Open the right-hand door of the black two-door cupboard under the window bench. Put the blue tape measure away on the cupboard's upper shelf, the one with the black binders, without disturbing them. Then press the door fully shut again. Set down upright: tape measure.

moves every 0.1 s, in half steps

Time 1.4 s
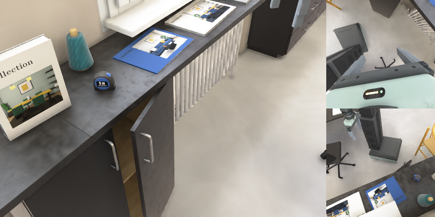C543 R585599450500600500477500597110e587532425

R500500500500500500460
R487500496500502502460
R470500488499504504460
R448500480499506506500
R433500474499508508460
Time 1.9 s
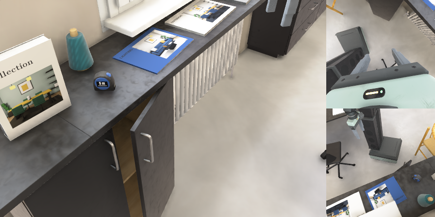C543 R578599447497600499481500598068e583532423

R418498468498510510460
R407498464498510512464
R399496463498512514500
R397496461498512514500
R399496461498512514500
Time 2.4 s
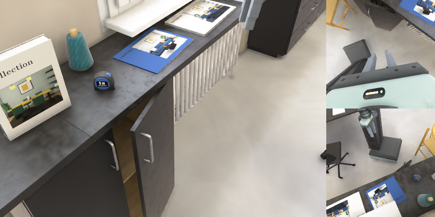C543 R552599437486599499491500600032e569532415

R397494461498512514500
R397492461499512516500
R397492461499512516500
R397492463500512516500
R397490463500512516500
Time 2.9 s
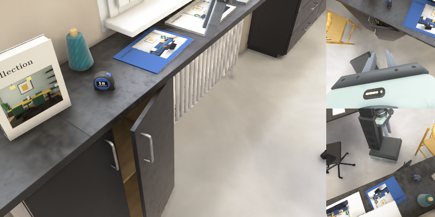C543 R523597426473596501503500600032e551532402

R399490463500512516500
R406488466500512514500
R414490471500510514500
R427490475500508512500
R444492480500506510500
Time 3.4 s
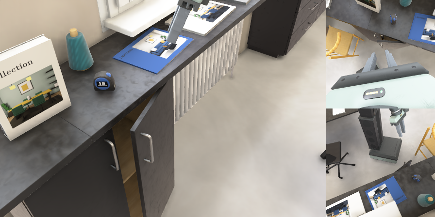C543 R503595419464593504511500599032e541532395

R459492486501504508500
R477496494
R491498497
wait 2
R500500500
R500506500e502506500
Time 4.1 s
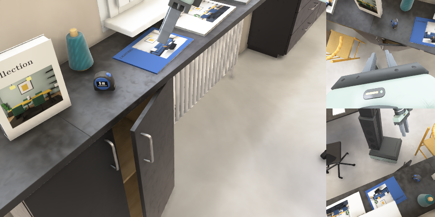C543 R499594417462592505513500599032e539532393

R500514500e502516500
R498526500e500526500
R498536500e500536500
R500546500e500542500
R500552500e496546501
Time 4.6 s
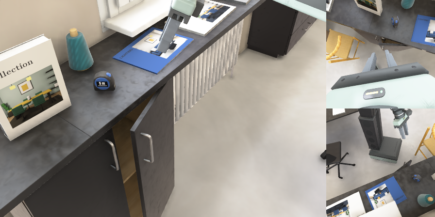C543 R499602417462592505513500599032e538540393

R500556500e494546501
R500556500e496544501
R500556500e498544500
R500554500e500544500
R500554500e502546500
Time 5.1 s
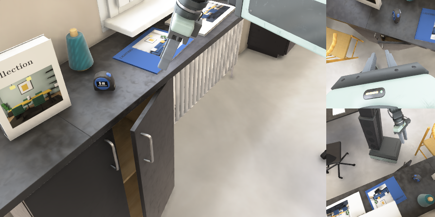C543 R499615417463593505513500599032e537552393

R500552500e502544500
R500556500e500546500
R500556500e500544500
R500554500e500544500
R500552500e502544500
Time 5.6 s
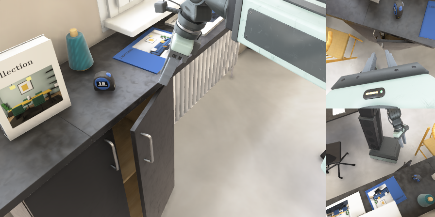C543 R499627417463593505513500599032e537565393

R500554500e500544500
R500554500e500546500
R500552500e500544500
R500554500e500544500
R500554500e500544500
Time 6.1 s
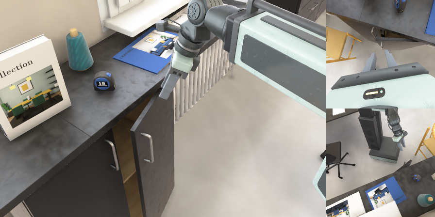C543 R499639417463593505513500599032e538577393

R500554500e500544500
R500552500e502546500
R500546500e506546497
R500536500e508540497
R502522500e506526497
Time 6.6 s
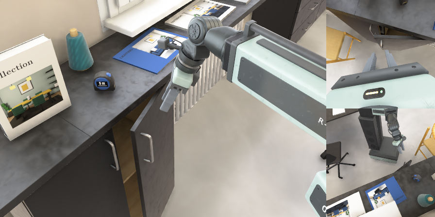C543 R499651417462592505513500599032e538589393

R500508500e502510500
hold
hold
R500500498
hold
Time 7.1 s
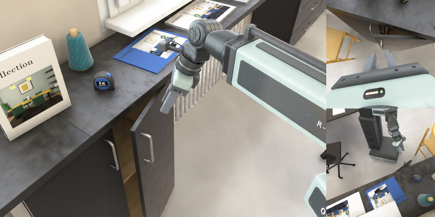C543 R499652417462592505513500599032e538590393

hold
R500504500
R500512500e502514500
R500522500e502524500
R500532500e502534500
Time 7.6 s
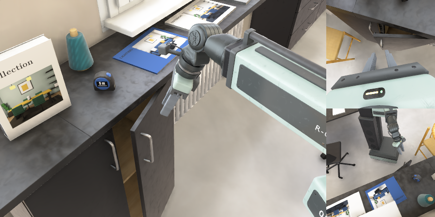C543 R499655417461592505513500599032e538593393

R500542500e500540500
R500552500e496546501
R500558500e492546503
R500556500e494546503
R500556500e498544500
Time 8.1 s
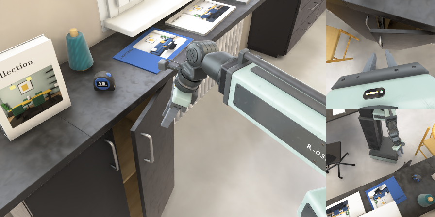C543 R499668417463593505513500599032e538605393

R500554500e500544500
R500552500e500544500
R500556500e500544500
R500556500e498546500
R500554500e500544500
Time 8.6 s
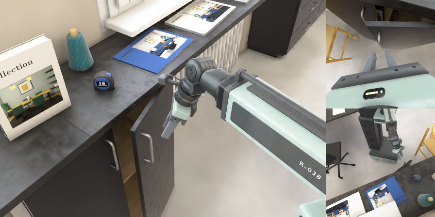C543 R499681417463593505513500599032e537617393

R500554500e502546500
R500554500e500544500
R500556500e500546500
R500552500e500544500
R500554500e500544500
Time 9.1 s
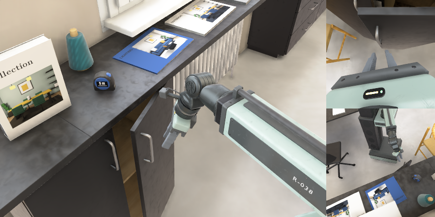C543 R499693417463593505513500599032e538630393

R500552500e500544500
R500554500e500544500
R500554500e500544500
R500552500e500544500
R500548500e504544499
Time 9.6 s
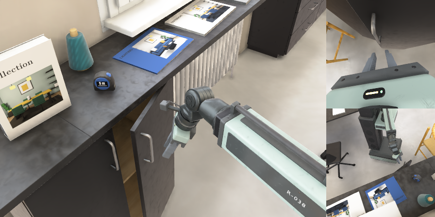C543 R499706417463593505513500599032e538642393

R500540500e508544499
R500528500e506530499
R500512500e502514500
R500502500e502502500
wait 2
R486496502501502504500
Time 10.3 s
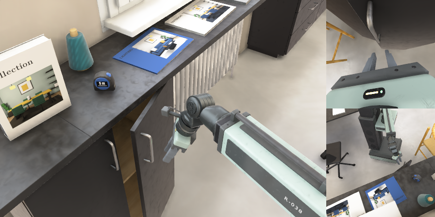C543 R499710417461592505513500599032e538649393

R470494505501502508500
R456490505502500510500
R450488506502500510500
R453488507502502510500
R457488507502502510500
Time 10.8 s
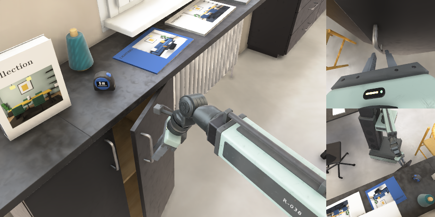C543 R488708419454589506514500599032e533649394

R466490503501500508500
R478492503501500506500
R488496502
R496498501
hold
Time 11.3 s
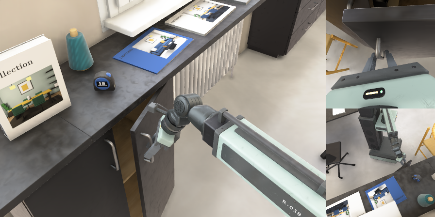C543 R483707419451587507514500599032e531649394

R502498500500500502468
hold
R500500500
hold
hold
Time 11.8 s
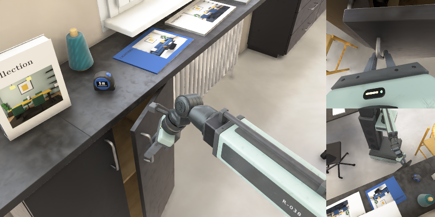C543 R483707419450586507514500599012e531649394

hold
hold
hold
R508500497500498500500
R517500495500494500500
R527500492500488500500
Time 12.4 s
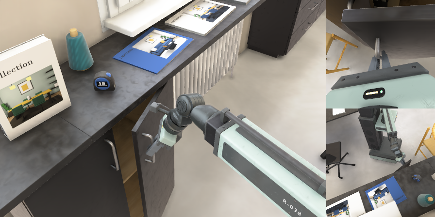C543 R485707419450586506512500599010e533649395

R537500490500486500500
R549500488500482500500
R559500489500478500500
R569500491500474500500
R580500496500470498500
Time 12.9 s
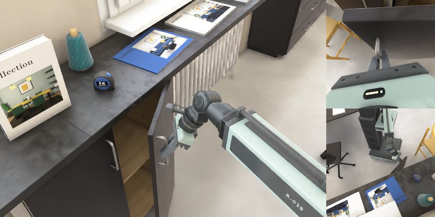C543 R498707416449586496493500600010e544649397

R593502502500466498500
R600502507500464498500
R605502514502464498500
R603502522502464498500
R602502531502466500500
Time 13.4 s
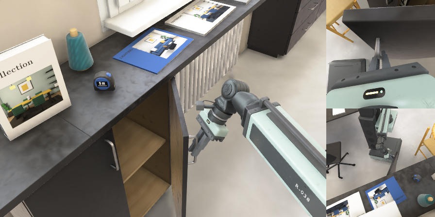C543 R524707417454586480460500592010e563649407

R597502538502466500500
R596502546502468500500
R591502553502470500500
R584502560502472500500
R574502561502474500500
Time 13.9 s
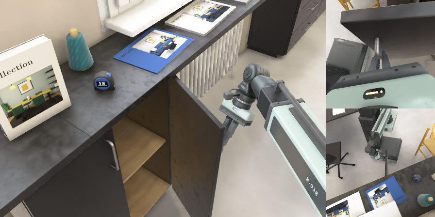C543 R549707428462586466435500576010e578649426

R562502559502478500500
R551502557502482500500
R540502550502488500500
R531502546502490500500
R520502535504492499500
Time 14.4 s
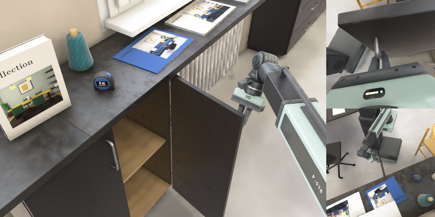C543 R563707440468586460423500564010e586649442

R513502528502496500522
hold
R498502510502500500500
hold
hold
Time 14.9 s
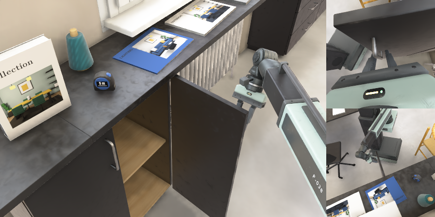C543 R565707444469586460421500562032e587649446

hold
hold
R505500505
R510500513
R515500520
R520500525
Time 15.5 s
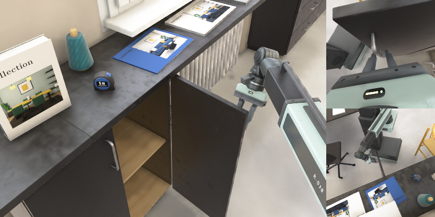C543 R567707446469586461422500562032e589649448

R520500527
R520500525
R518500522
R513500516
R507500509
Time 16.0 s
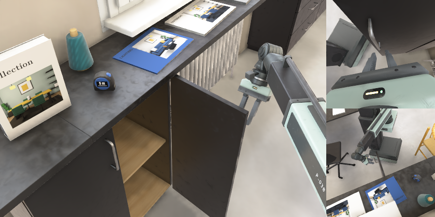C543 R571707452469586460422500562032e593649454

R502500502
hold
hold
hold
R500492500e500492498
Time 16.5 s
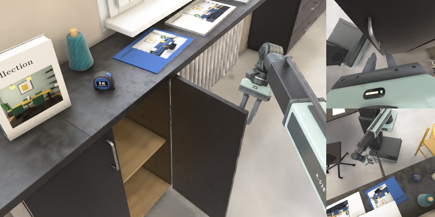C543 R572707453469586461422500562032e593649454

R500478500e500478498
R500462500e500464500
R500450500e503456504
R500440500e505454507
R500442500e505454505
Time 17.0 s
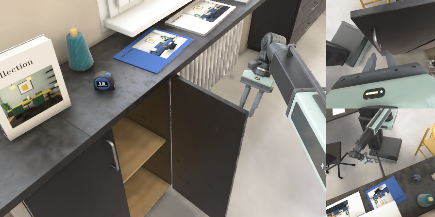C543 R572696453468585459422500562032e593640455

R500446500e502456502
R498448500e500456498
R498448500e500456500
R500448500504500497500e500456500
R500452500e499456496
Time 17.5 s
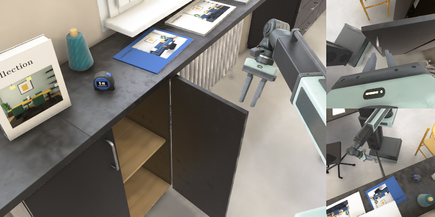C543 R572683453468586460422500562032e593627455

R500464500e497458492
R500480498e497476494
hold
hold
hold
hold
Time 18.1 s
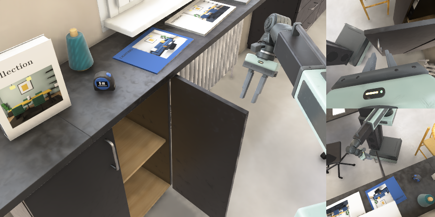C543 R572680453469587461422500562032e593622454

R490494512496506503540
R477490522493512505540
R464484530491516507540
R455478533490518512540
R443472537486522514540
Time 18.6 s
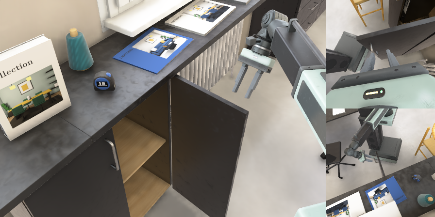C543 R565677458460582459429500570056e592622461

R429466539484524517520
R419460537485526521500
R414456532485526523500
R409454526485524523500
R402454523487522522500
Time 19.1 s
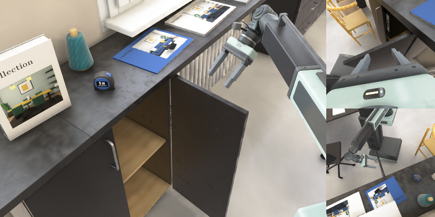C543 R544667467438567460446500584076e586622469

R399454516489522522500
R399454512489522522500
R398456506491522522500
R399460502493522519500
R398464494495522517500
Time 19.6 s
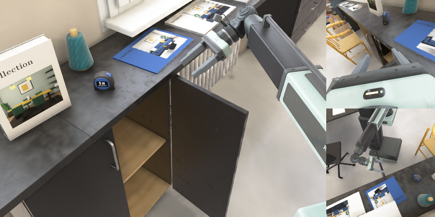C543 R517656470420551468463500593076e573622466

R397468490496522515500
R398476483498524510500
R400484479499524508500
R401492473501526504500
R404502470502526500500
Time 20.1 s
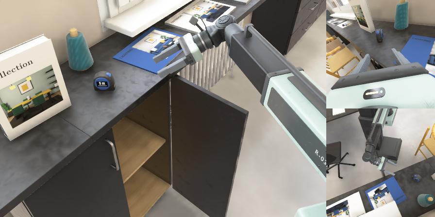C543 R490651465411544484483501599076e555622451

R414512467501524494500
R422518468501522492500
R433520472502518490500
R442518481503514491500
R456512491501508494500
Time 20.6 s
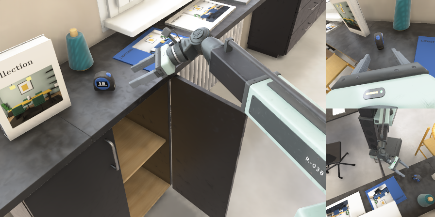C543 R470655458413550501501500600076e538622434

R467506497499504496500
R482502501
hold
hold
hold
hold
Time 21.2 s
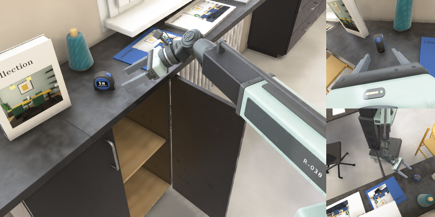C543 R465656457414551502503500600076e534622433

R486502500
R470504503500500498500
R454508505499500496500
R444510507501498494500
R438510506501498494500
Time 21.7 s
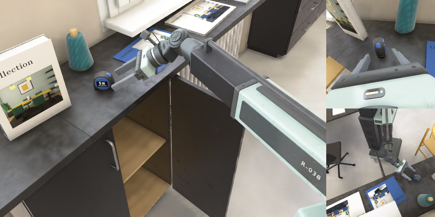C543 R455658458416554501502500600076e525622435

R436510504
R443508501499500496500
R453506499499500496500
R467504499499498496500
R478502499
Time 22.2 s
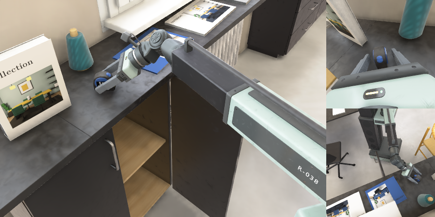C543 R442660459418557500501500600076e511622437

R488500500500500498500
hold
hold
R500500500500500500460
R500500500500500500460
R500500500500500500460
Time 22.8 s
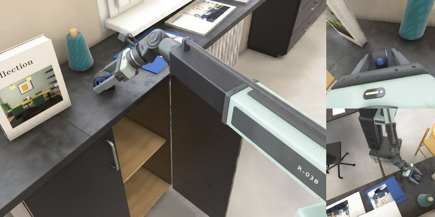C543 R441660458418557500501500600061e510622437

R500500500500500500460
R500500500500500500464
hold
hold
hold
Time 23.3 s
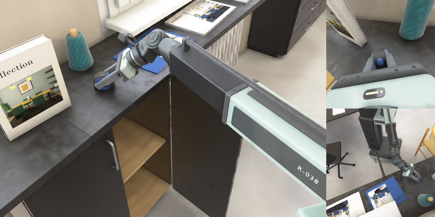C543 R441660458418557501501500600031e510622437

hold
hold
R500492500501500504500
R498484500501500508500
R498472500500500514500
R502464500501500518500
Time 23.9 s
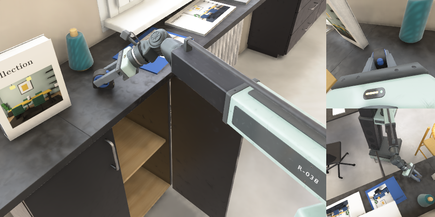C543 R441656458414551501501500600030e511622437

R516456498501502520500
R535454491501502522500
R564462480501504518500
R589474474500506512500
R600488468499508504500
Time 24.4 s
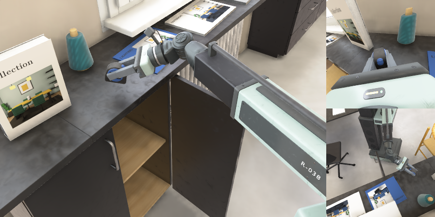C543 R457647454408538505505500600030e527622430

R602500468500508500500
R600510466499510494500
R600518466498512490500
R598530469498516486500
R593540471497520480500
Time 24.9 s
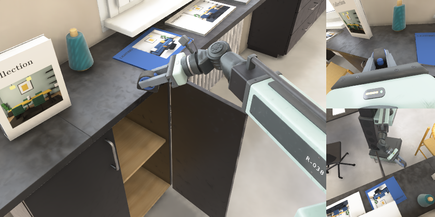C543 R483651446412544515517500599030e550622414

R576548482494526477500
R555552491492528475500
R535554501492528473500
R521552503490526473500
R510548500488528476500
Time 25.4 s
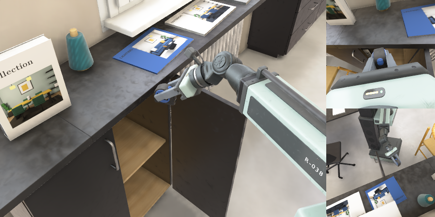C543 R494664445429563531540501591030e553622402

R506544497488528478500
R502542490488528478500
R500538484488528478500
R497534478487526482500
R496528474488524486500
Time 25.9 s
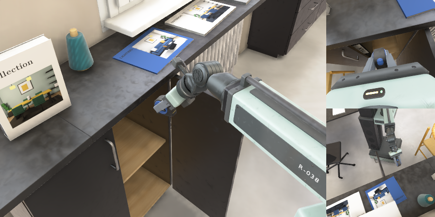C543 R494674441451578539562500578030e542622394

R496524472490520487500
R496518472490518489500
R497514478491514493500
R497510482493508495500
R500506490497504496500
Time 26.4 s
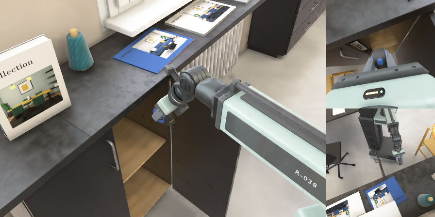C543 R494678435462584539572500570030e534622389

hold
hold
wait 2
R500504500
R500512500e500514500
R500520500e500522500
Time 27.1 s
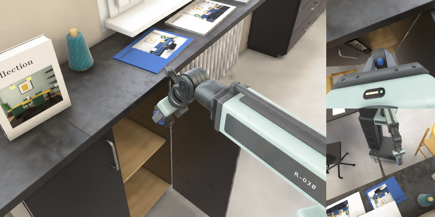C543 R494680435463584539572500569030e534623389

R500526500e500528500
R500534498e500534500
R500540498e500540500
R500544500e498542502
R500550500e497544505
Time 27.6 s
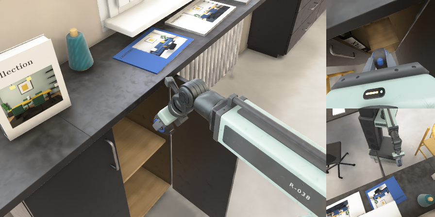C543 R494690435463584539572500569030e534632389

R500556500e493544507
R500556500e493546507
R500554500e497544505
R500554500e498544502
R500552500e498544502
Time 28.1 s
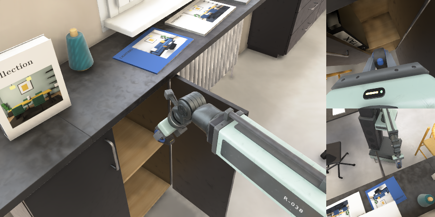C543 R494703435464585538572500569030e533645390

R500554500e498544502
R500552500e498546502
R500552500e500544502
R500552498e500546500
R500552498e498544502
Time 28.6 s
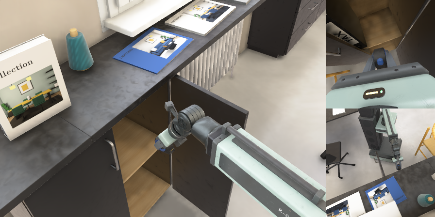C543 R494716435464585538572500569030e533657389

R500554500e498546502
R500554500e499544504
R500554500e498546502
R500550500e500544500
R500552500e500544502
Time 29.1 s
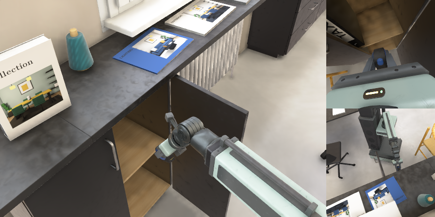C543 R494728435464585538572500569030e533670389

R500552500e498544502
R500554500e498544502
R500554500e498544502
R500554500e498546502
R502554500503500504500e500546502
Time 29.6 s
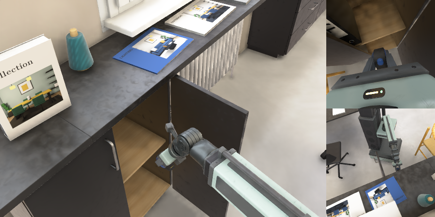C543 R494741435464585538572500569030e533682390

R502552500e500544500
R500552500e500546500
R500550498e498544500
R500552498e498544500
R500554500e498544502
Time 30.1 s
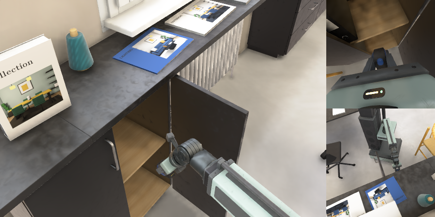C543 R494753435464585538572500569030e533695389

R500554500e498544502
R500552500e500546500
R500550500e500544500
R500552500e498544500
R500552500e498546500
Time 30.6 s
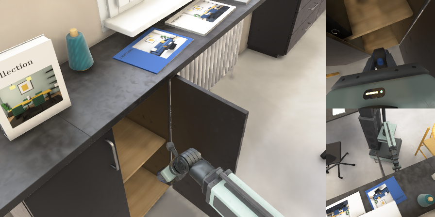C543 R494766435464585538572500569030e533707390

R500552500e498544500
R500548500e502544498
R500542500e503546495
R500534500e505540495
R500526500e502528498
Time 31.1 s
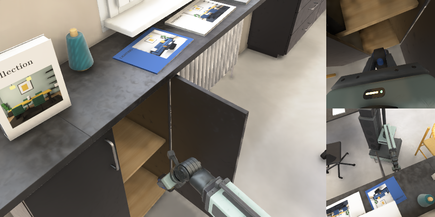C543 R494776435462584539572500569030e534719389

R502516500e500516500
R502510500e500510500
hold
hold
hold
R488490514505500503500
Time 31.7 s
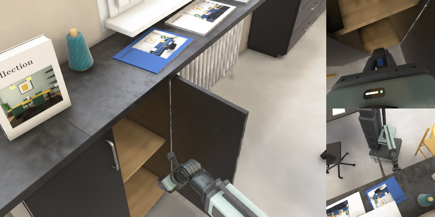C543 R494778435462584539572500569030e534722389

R478482530509500509500
R468474543514500514500
R462466553517502518500
R453460564519502519500
R448454571521500519500
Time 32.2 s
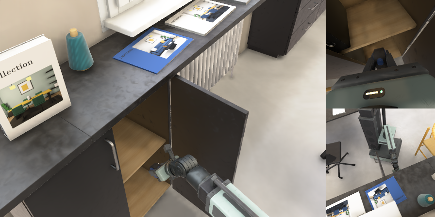C543 R483770449452572550572500569030e531722394

R445454573521500517500
R443454576519500517500
R441462574514500514500
R441470574512500510500
R440478570507500507500
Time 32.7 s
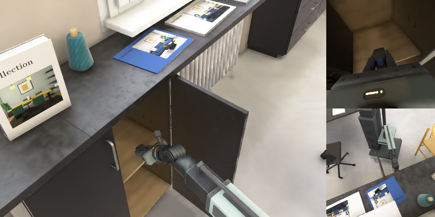C543 R468761468444559558572500569030e521722407

R443486565505500505500
R450492556
R458496545
R469498533500500500500
R477500522
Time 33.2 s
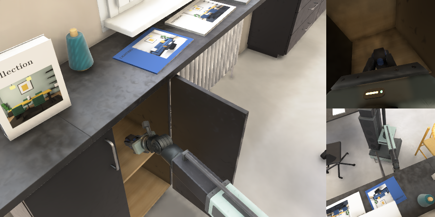C543 R456760481443557559572500569030e510722420

R488500512
hold
hold
hold
R500504500
R500518500e500518500
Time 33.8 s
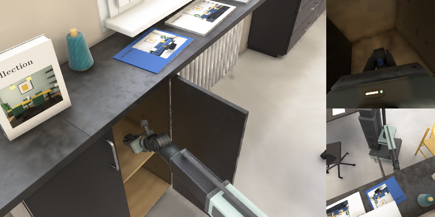C543 R455761482443557559572500569030e508722422

R500534498e500534500
R500544498e500542500
R500544500e500544500
R500534500e500534502
R500516500
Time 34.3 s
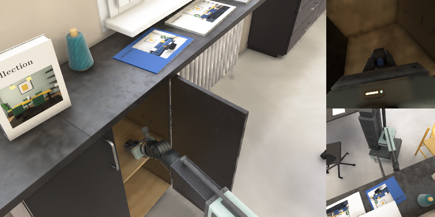C543 R455770481443557560572500569031e508732422

hold
hold
hold
R500504500498500500530
hold
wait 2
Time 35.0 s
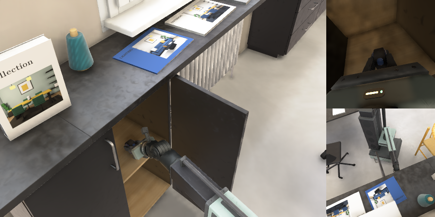C543 R455771481444558559572500569045e508732422

hold
hold
R502498498
R509500491
R519500481
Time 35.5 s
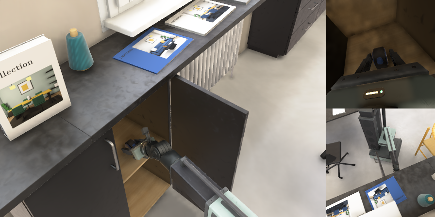C543 R456771481443557559572500569060e509732421

R530500469
R540500457
R549500448
R558504440498500498460
R560522430491500491460
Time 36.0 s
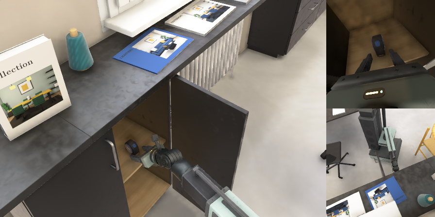C543 R467771469443558559572500569060e520732409

R561542422483500484460
R562550417479500481462
R564552417479500479500
R559548422479500479500
R552542429481500481500
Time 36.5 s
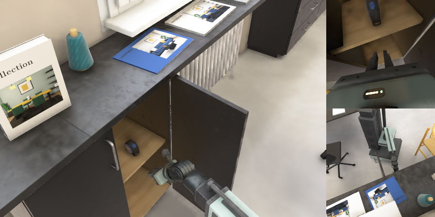C543 R484782448454574548572500569020e530732395

R545534438483500484500
R539526449486500488500
R528520461488500490500
R520516473491500491500
R512510484
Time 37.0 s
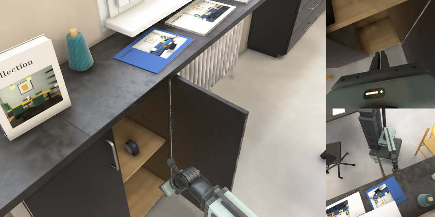C543 R493788435462584539572500569006e534732389

hold
hold
hold
R500498500
R500492500e500494500
R500484500e500484500
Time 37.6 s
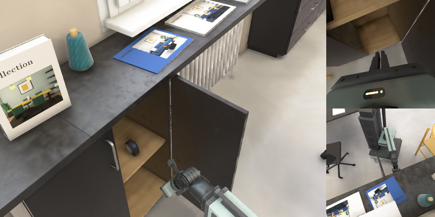C543 R494788435463584539572500569006e534732389

R500476500e498476500
R500470500e500470500
R500462500e500462500
R500454500e502458500
R500448500e502454498
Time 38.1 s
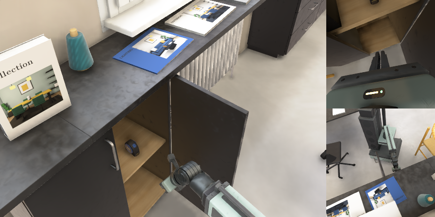C543 R494779435463584539572500569006e534723389

R500442500e502454500
R500444500e502454500
R500446500e500456500
R500444498e500456500
R500446498e500456500
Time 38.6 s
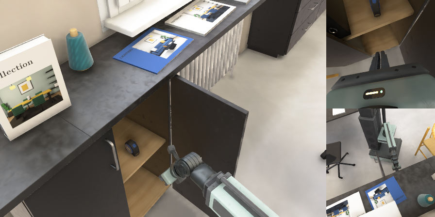C543 R493766435462584539572500569006e534710389

R502444498e500456500
R502444500e500456500
R502444498e500456500
R502444498e500456500
R502444498e500454500
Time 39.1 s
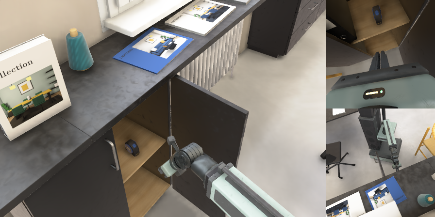C543 R493754435462584539572501569006e534698389

R502446498e500456500
R502446498e500456500
R502446498e500456500
R502446498e500456500
R502446498e500456500
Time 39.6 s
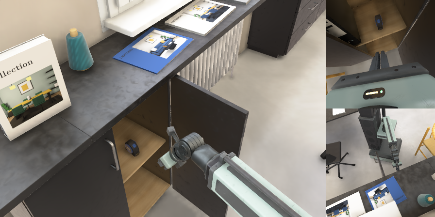C543 R494740435462584539572500569006e534683389

R502446500e500454500
R502446500e500456500
R500444498e500456500
R500446498e500454500
R502446498e500456500
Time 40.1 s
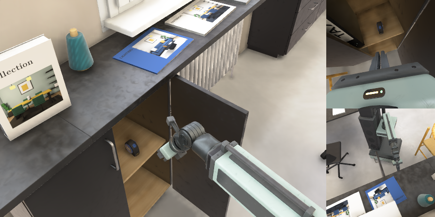C543 R493729435462584539572500569006e534673389

R502446498e500454500
R502444498e500456500
R502444498e500454500
R502446500e500454500
R502446498e500456500
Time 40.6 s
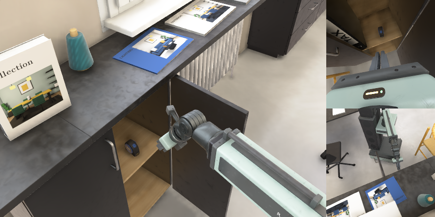C543 R494717435462584539572500569006e534660389

R500448498e500456500
R500454498e500456500
R502462500e496458503
R500472500e498472502
R500484500e500484500
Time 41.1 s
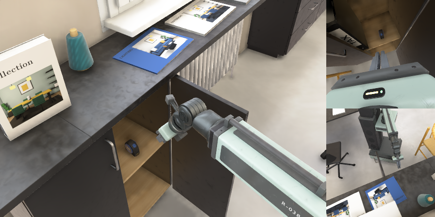C543 R494706435463584539572500569006e534649389

R500492500e500494500
R500498500
hold
hold
R495494509505494503500
R491486518509490509500
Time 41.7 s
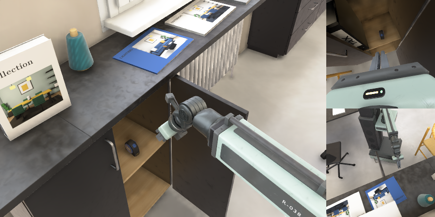C543 R493704436460583539570500571006e535649390

R488478526512486512500
R484470529515482516500
R481460531515480520500
R480452527518478522500
R481448523518476524500
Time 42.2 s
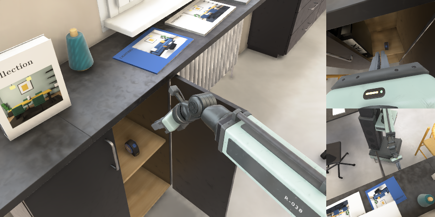C543 R489696442443571541558500581006e540649394

R485446519516476526500
R488444512516476528500
R491440507516476528500
R494438503514476528500
R500436498512476526500
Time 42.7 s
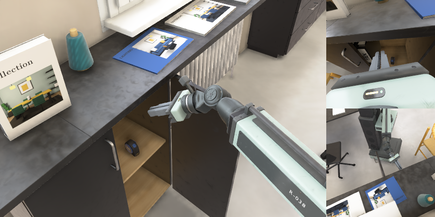C543 R486682445420549534539500592006e550649400

R505434493511476529500
R511434492509476529500
R519434489507476531500
R526432486507474531500
R536430482505474530500
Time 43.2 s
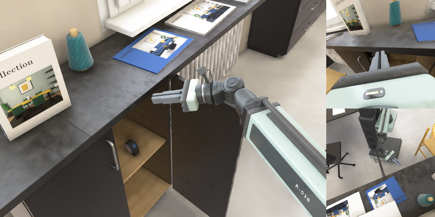C543 R490665443405524518518500598006e562649408

R544428483505474530500
R556428485503474530500
R569432487500472528500
R584436493500472526500
R593442500499472522500
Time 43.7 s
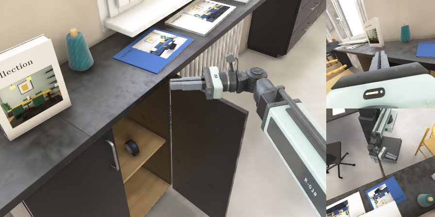C543 R506648440400499495495500600006e577649419

R601456509497474517500
R604474516498474510500
R604498528498476502500
R597520538501480494500
R584546544503482481500
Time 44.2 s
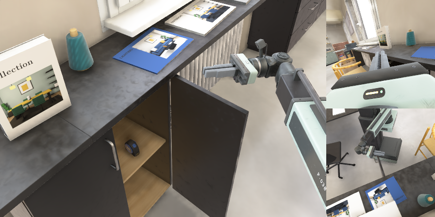C543 R533643446403492475475499597006e597649438

R570570546508484470500
R553582544509486464500
R540586538510488462500
R529588532512490462500
R523588529515492463500
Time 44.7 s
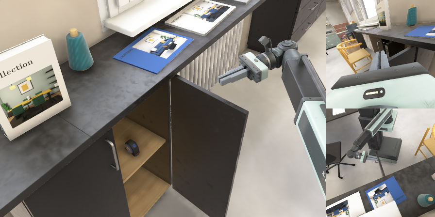C543 R547663457409522465464500593006e606648456

R516588524515492465500
R511586521515490463500
R509582517515490463500
R508578513517490465500
R505572509517490467500
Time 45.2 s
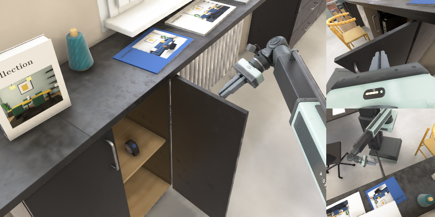C543 R550684463424553463456500590006e600649463

R503564508515490469500
R501552504514490474500
R500542502513492478500
R500530500509494482500
R498520498506494487500
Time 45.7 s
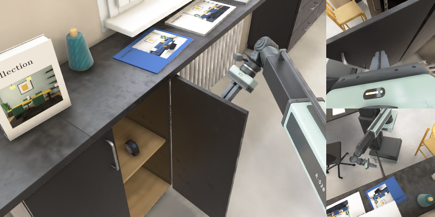C543 R550697464440572464449500586006e591649462

R500512500
hold
R500500500
hold
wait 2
R490500487502502500500
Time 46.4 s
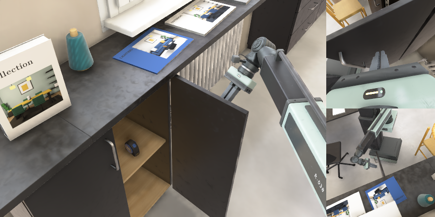C543 R550698464443574464447500585006e589649462

R478500475502506500500
R468500464500510500500
R461500459500512498500
R452498455500518500500
R442498450500526500500
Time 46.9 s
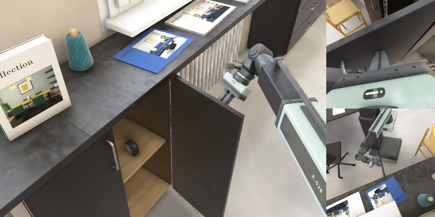C543 R542699455440574471456500590006e584649449

R438498453500532500500
R437498457500536500500
R434498464500536500500
R432498468500536500500
R432498476498536500500
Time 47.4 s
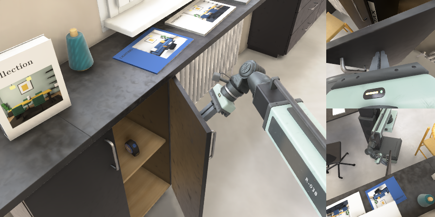C543 R525699444434575492487500599006e573649425

R430498481498538500500
R429498487500538500500
R430498491500536500500
R431498499500536500500
R430498503500536500500
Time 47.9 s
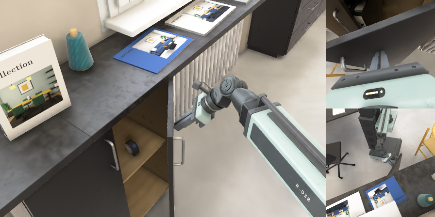C543 R506699441435575514521500598006e558649408

R431498509500536500500
R431498515500536500500
R432496519500536502500
R435496522500534502500
R443498523500532500500
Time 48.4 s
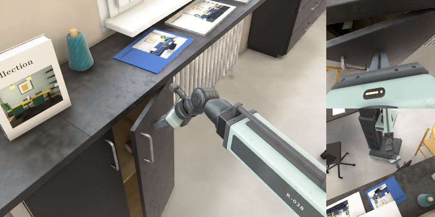C543 R488699444443574535552500585006e539649400

R451498524500528500500
R461498522500522500500
R467498521500518502500
R476498516498512500500
R485498510500508500500
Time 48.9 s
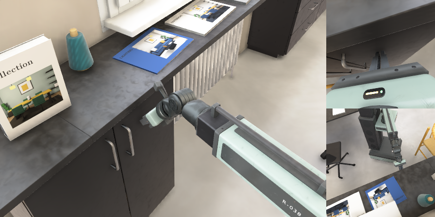C543 R478699450451575545568500574006e526649400

R493498505
hold
hold
R502502498500500500500
R510508488498500498540
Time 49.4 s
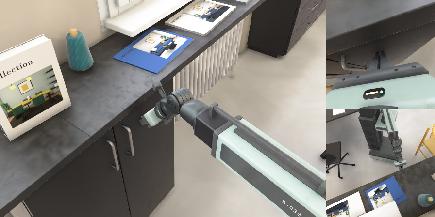C543 R479699449453575545569500572006e525648399

R523512476495500495540
R534516468493500493540
R543518461491500491540
R548520454488500490540
R544520457490500489536
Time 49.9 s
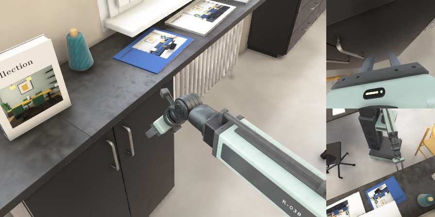C543 R489703440458582540569500572046e531649394

R537516464490500489500
R530514473493500491500
R523510478495500495500
R512506488495500497500
R503502495498500498500
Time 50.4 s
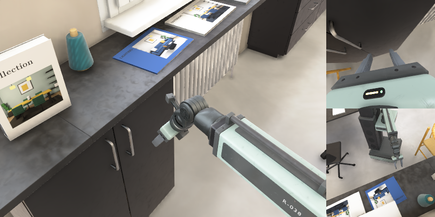C543 R495706434463586535569500572059e535649390

hold
hold
hold
hold
hold
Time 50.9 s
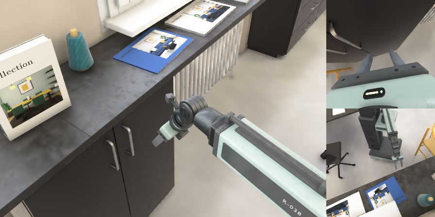C543 R495706434463586535569500572059e534648390

hold
hold
hold
hold
hold
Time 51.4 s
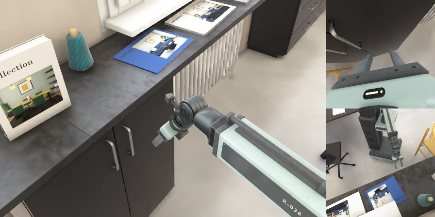C543 R495706434463586535569500572059e534648390

done
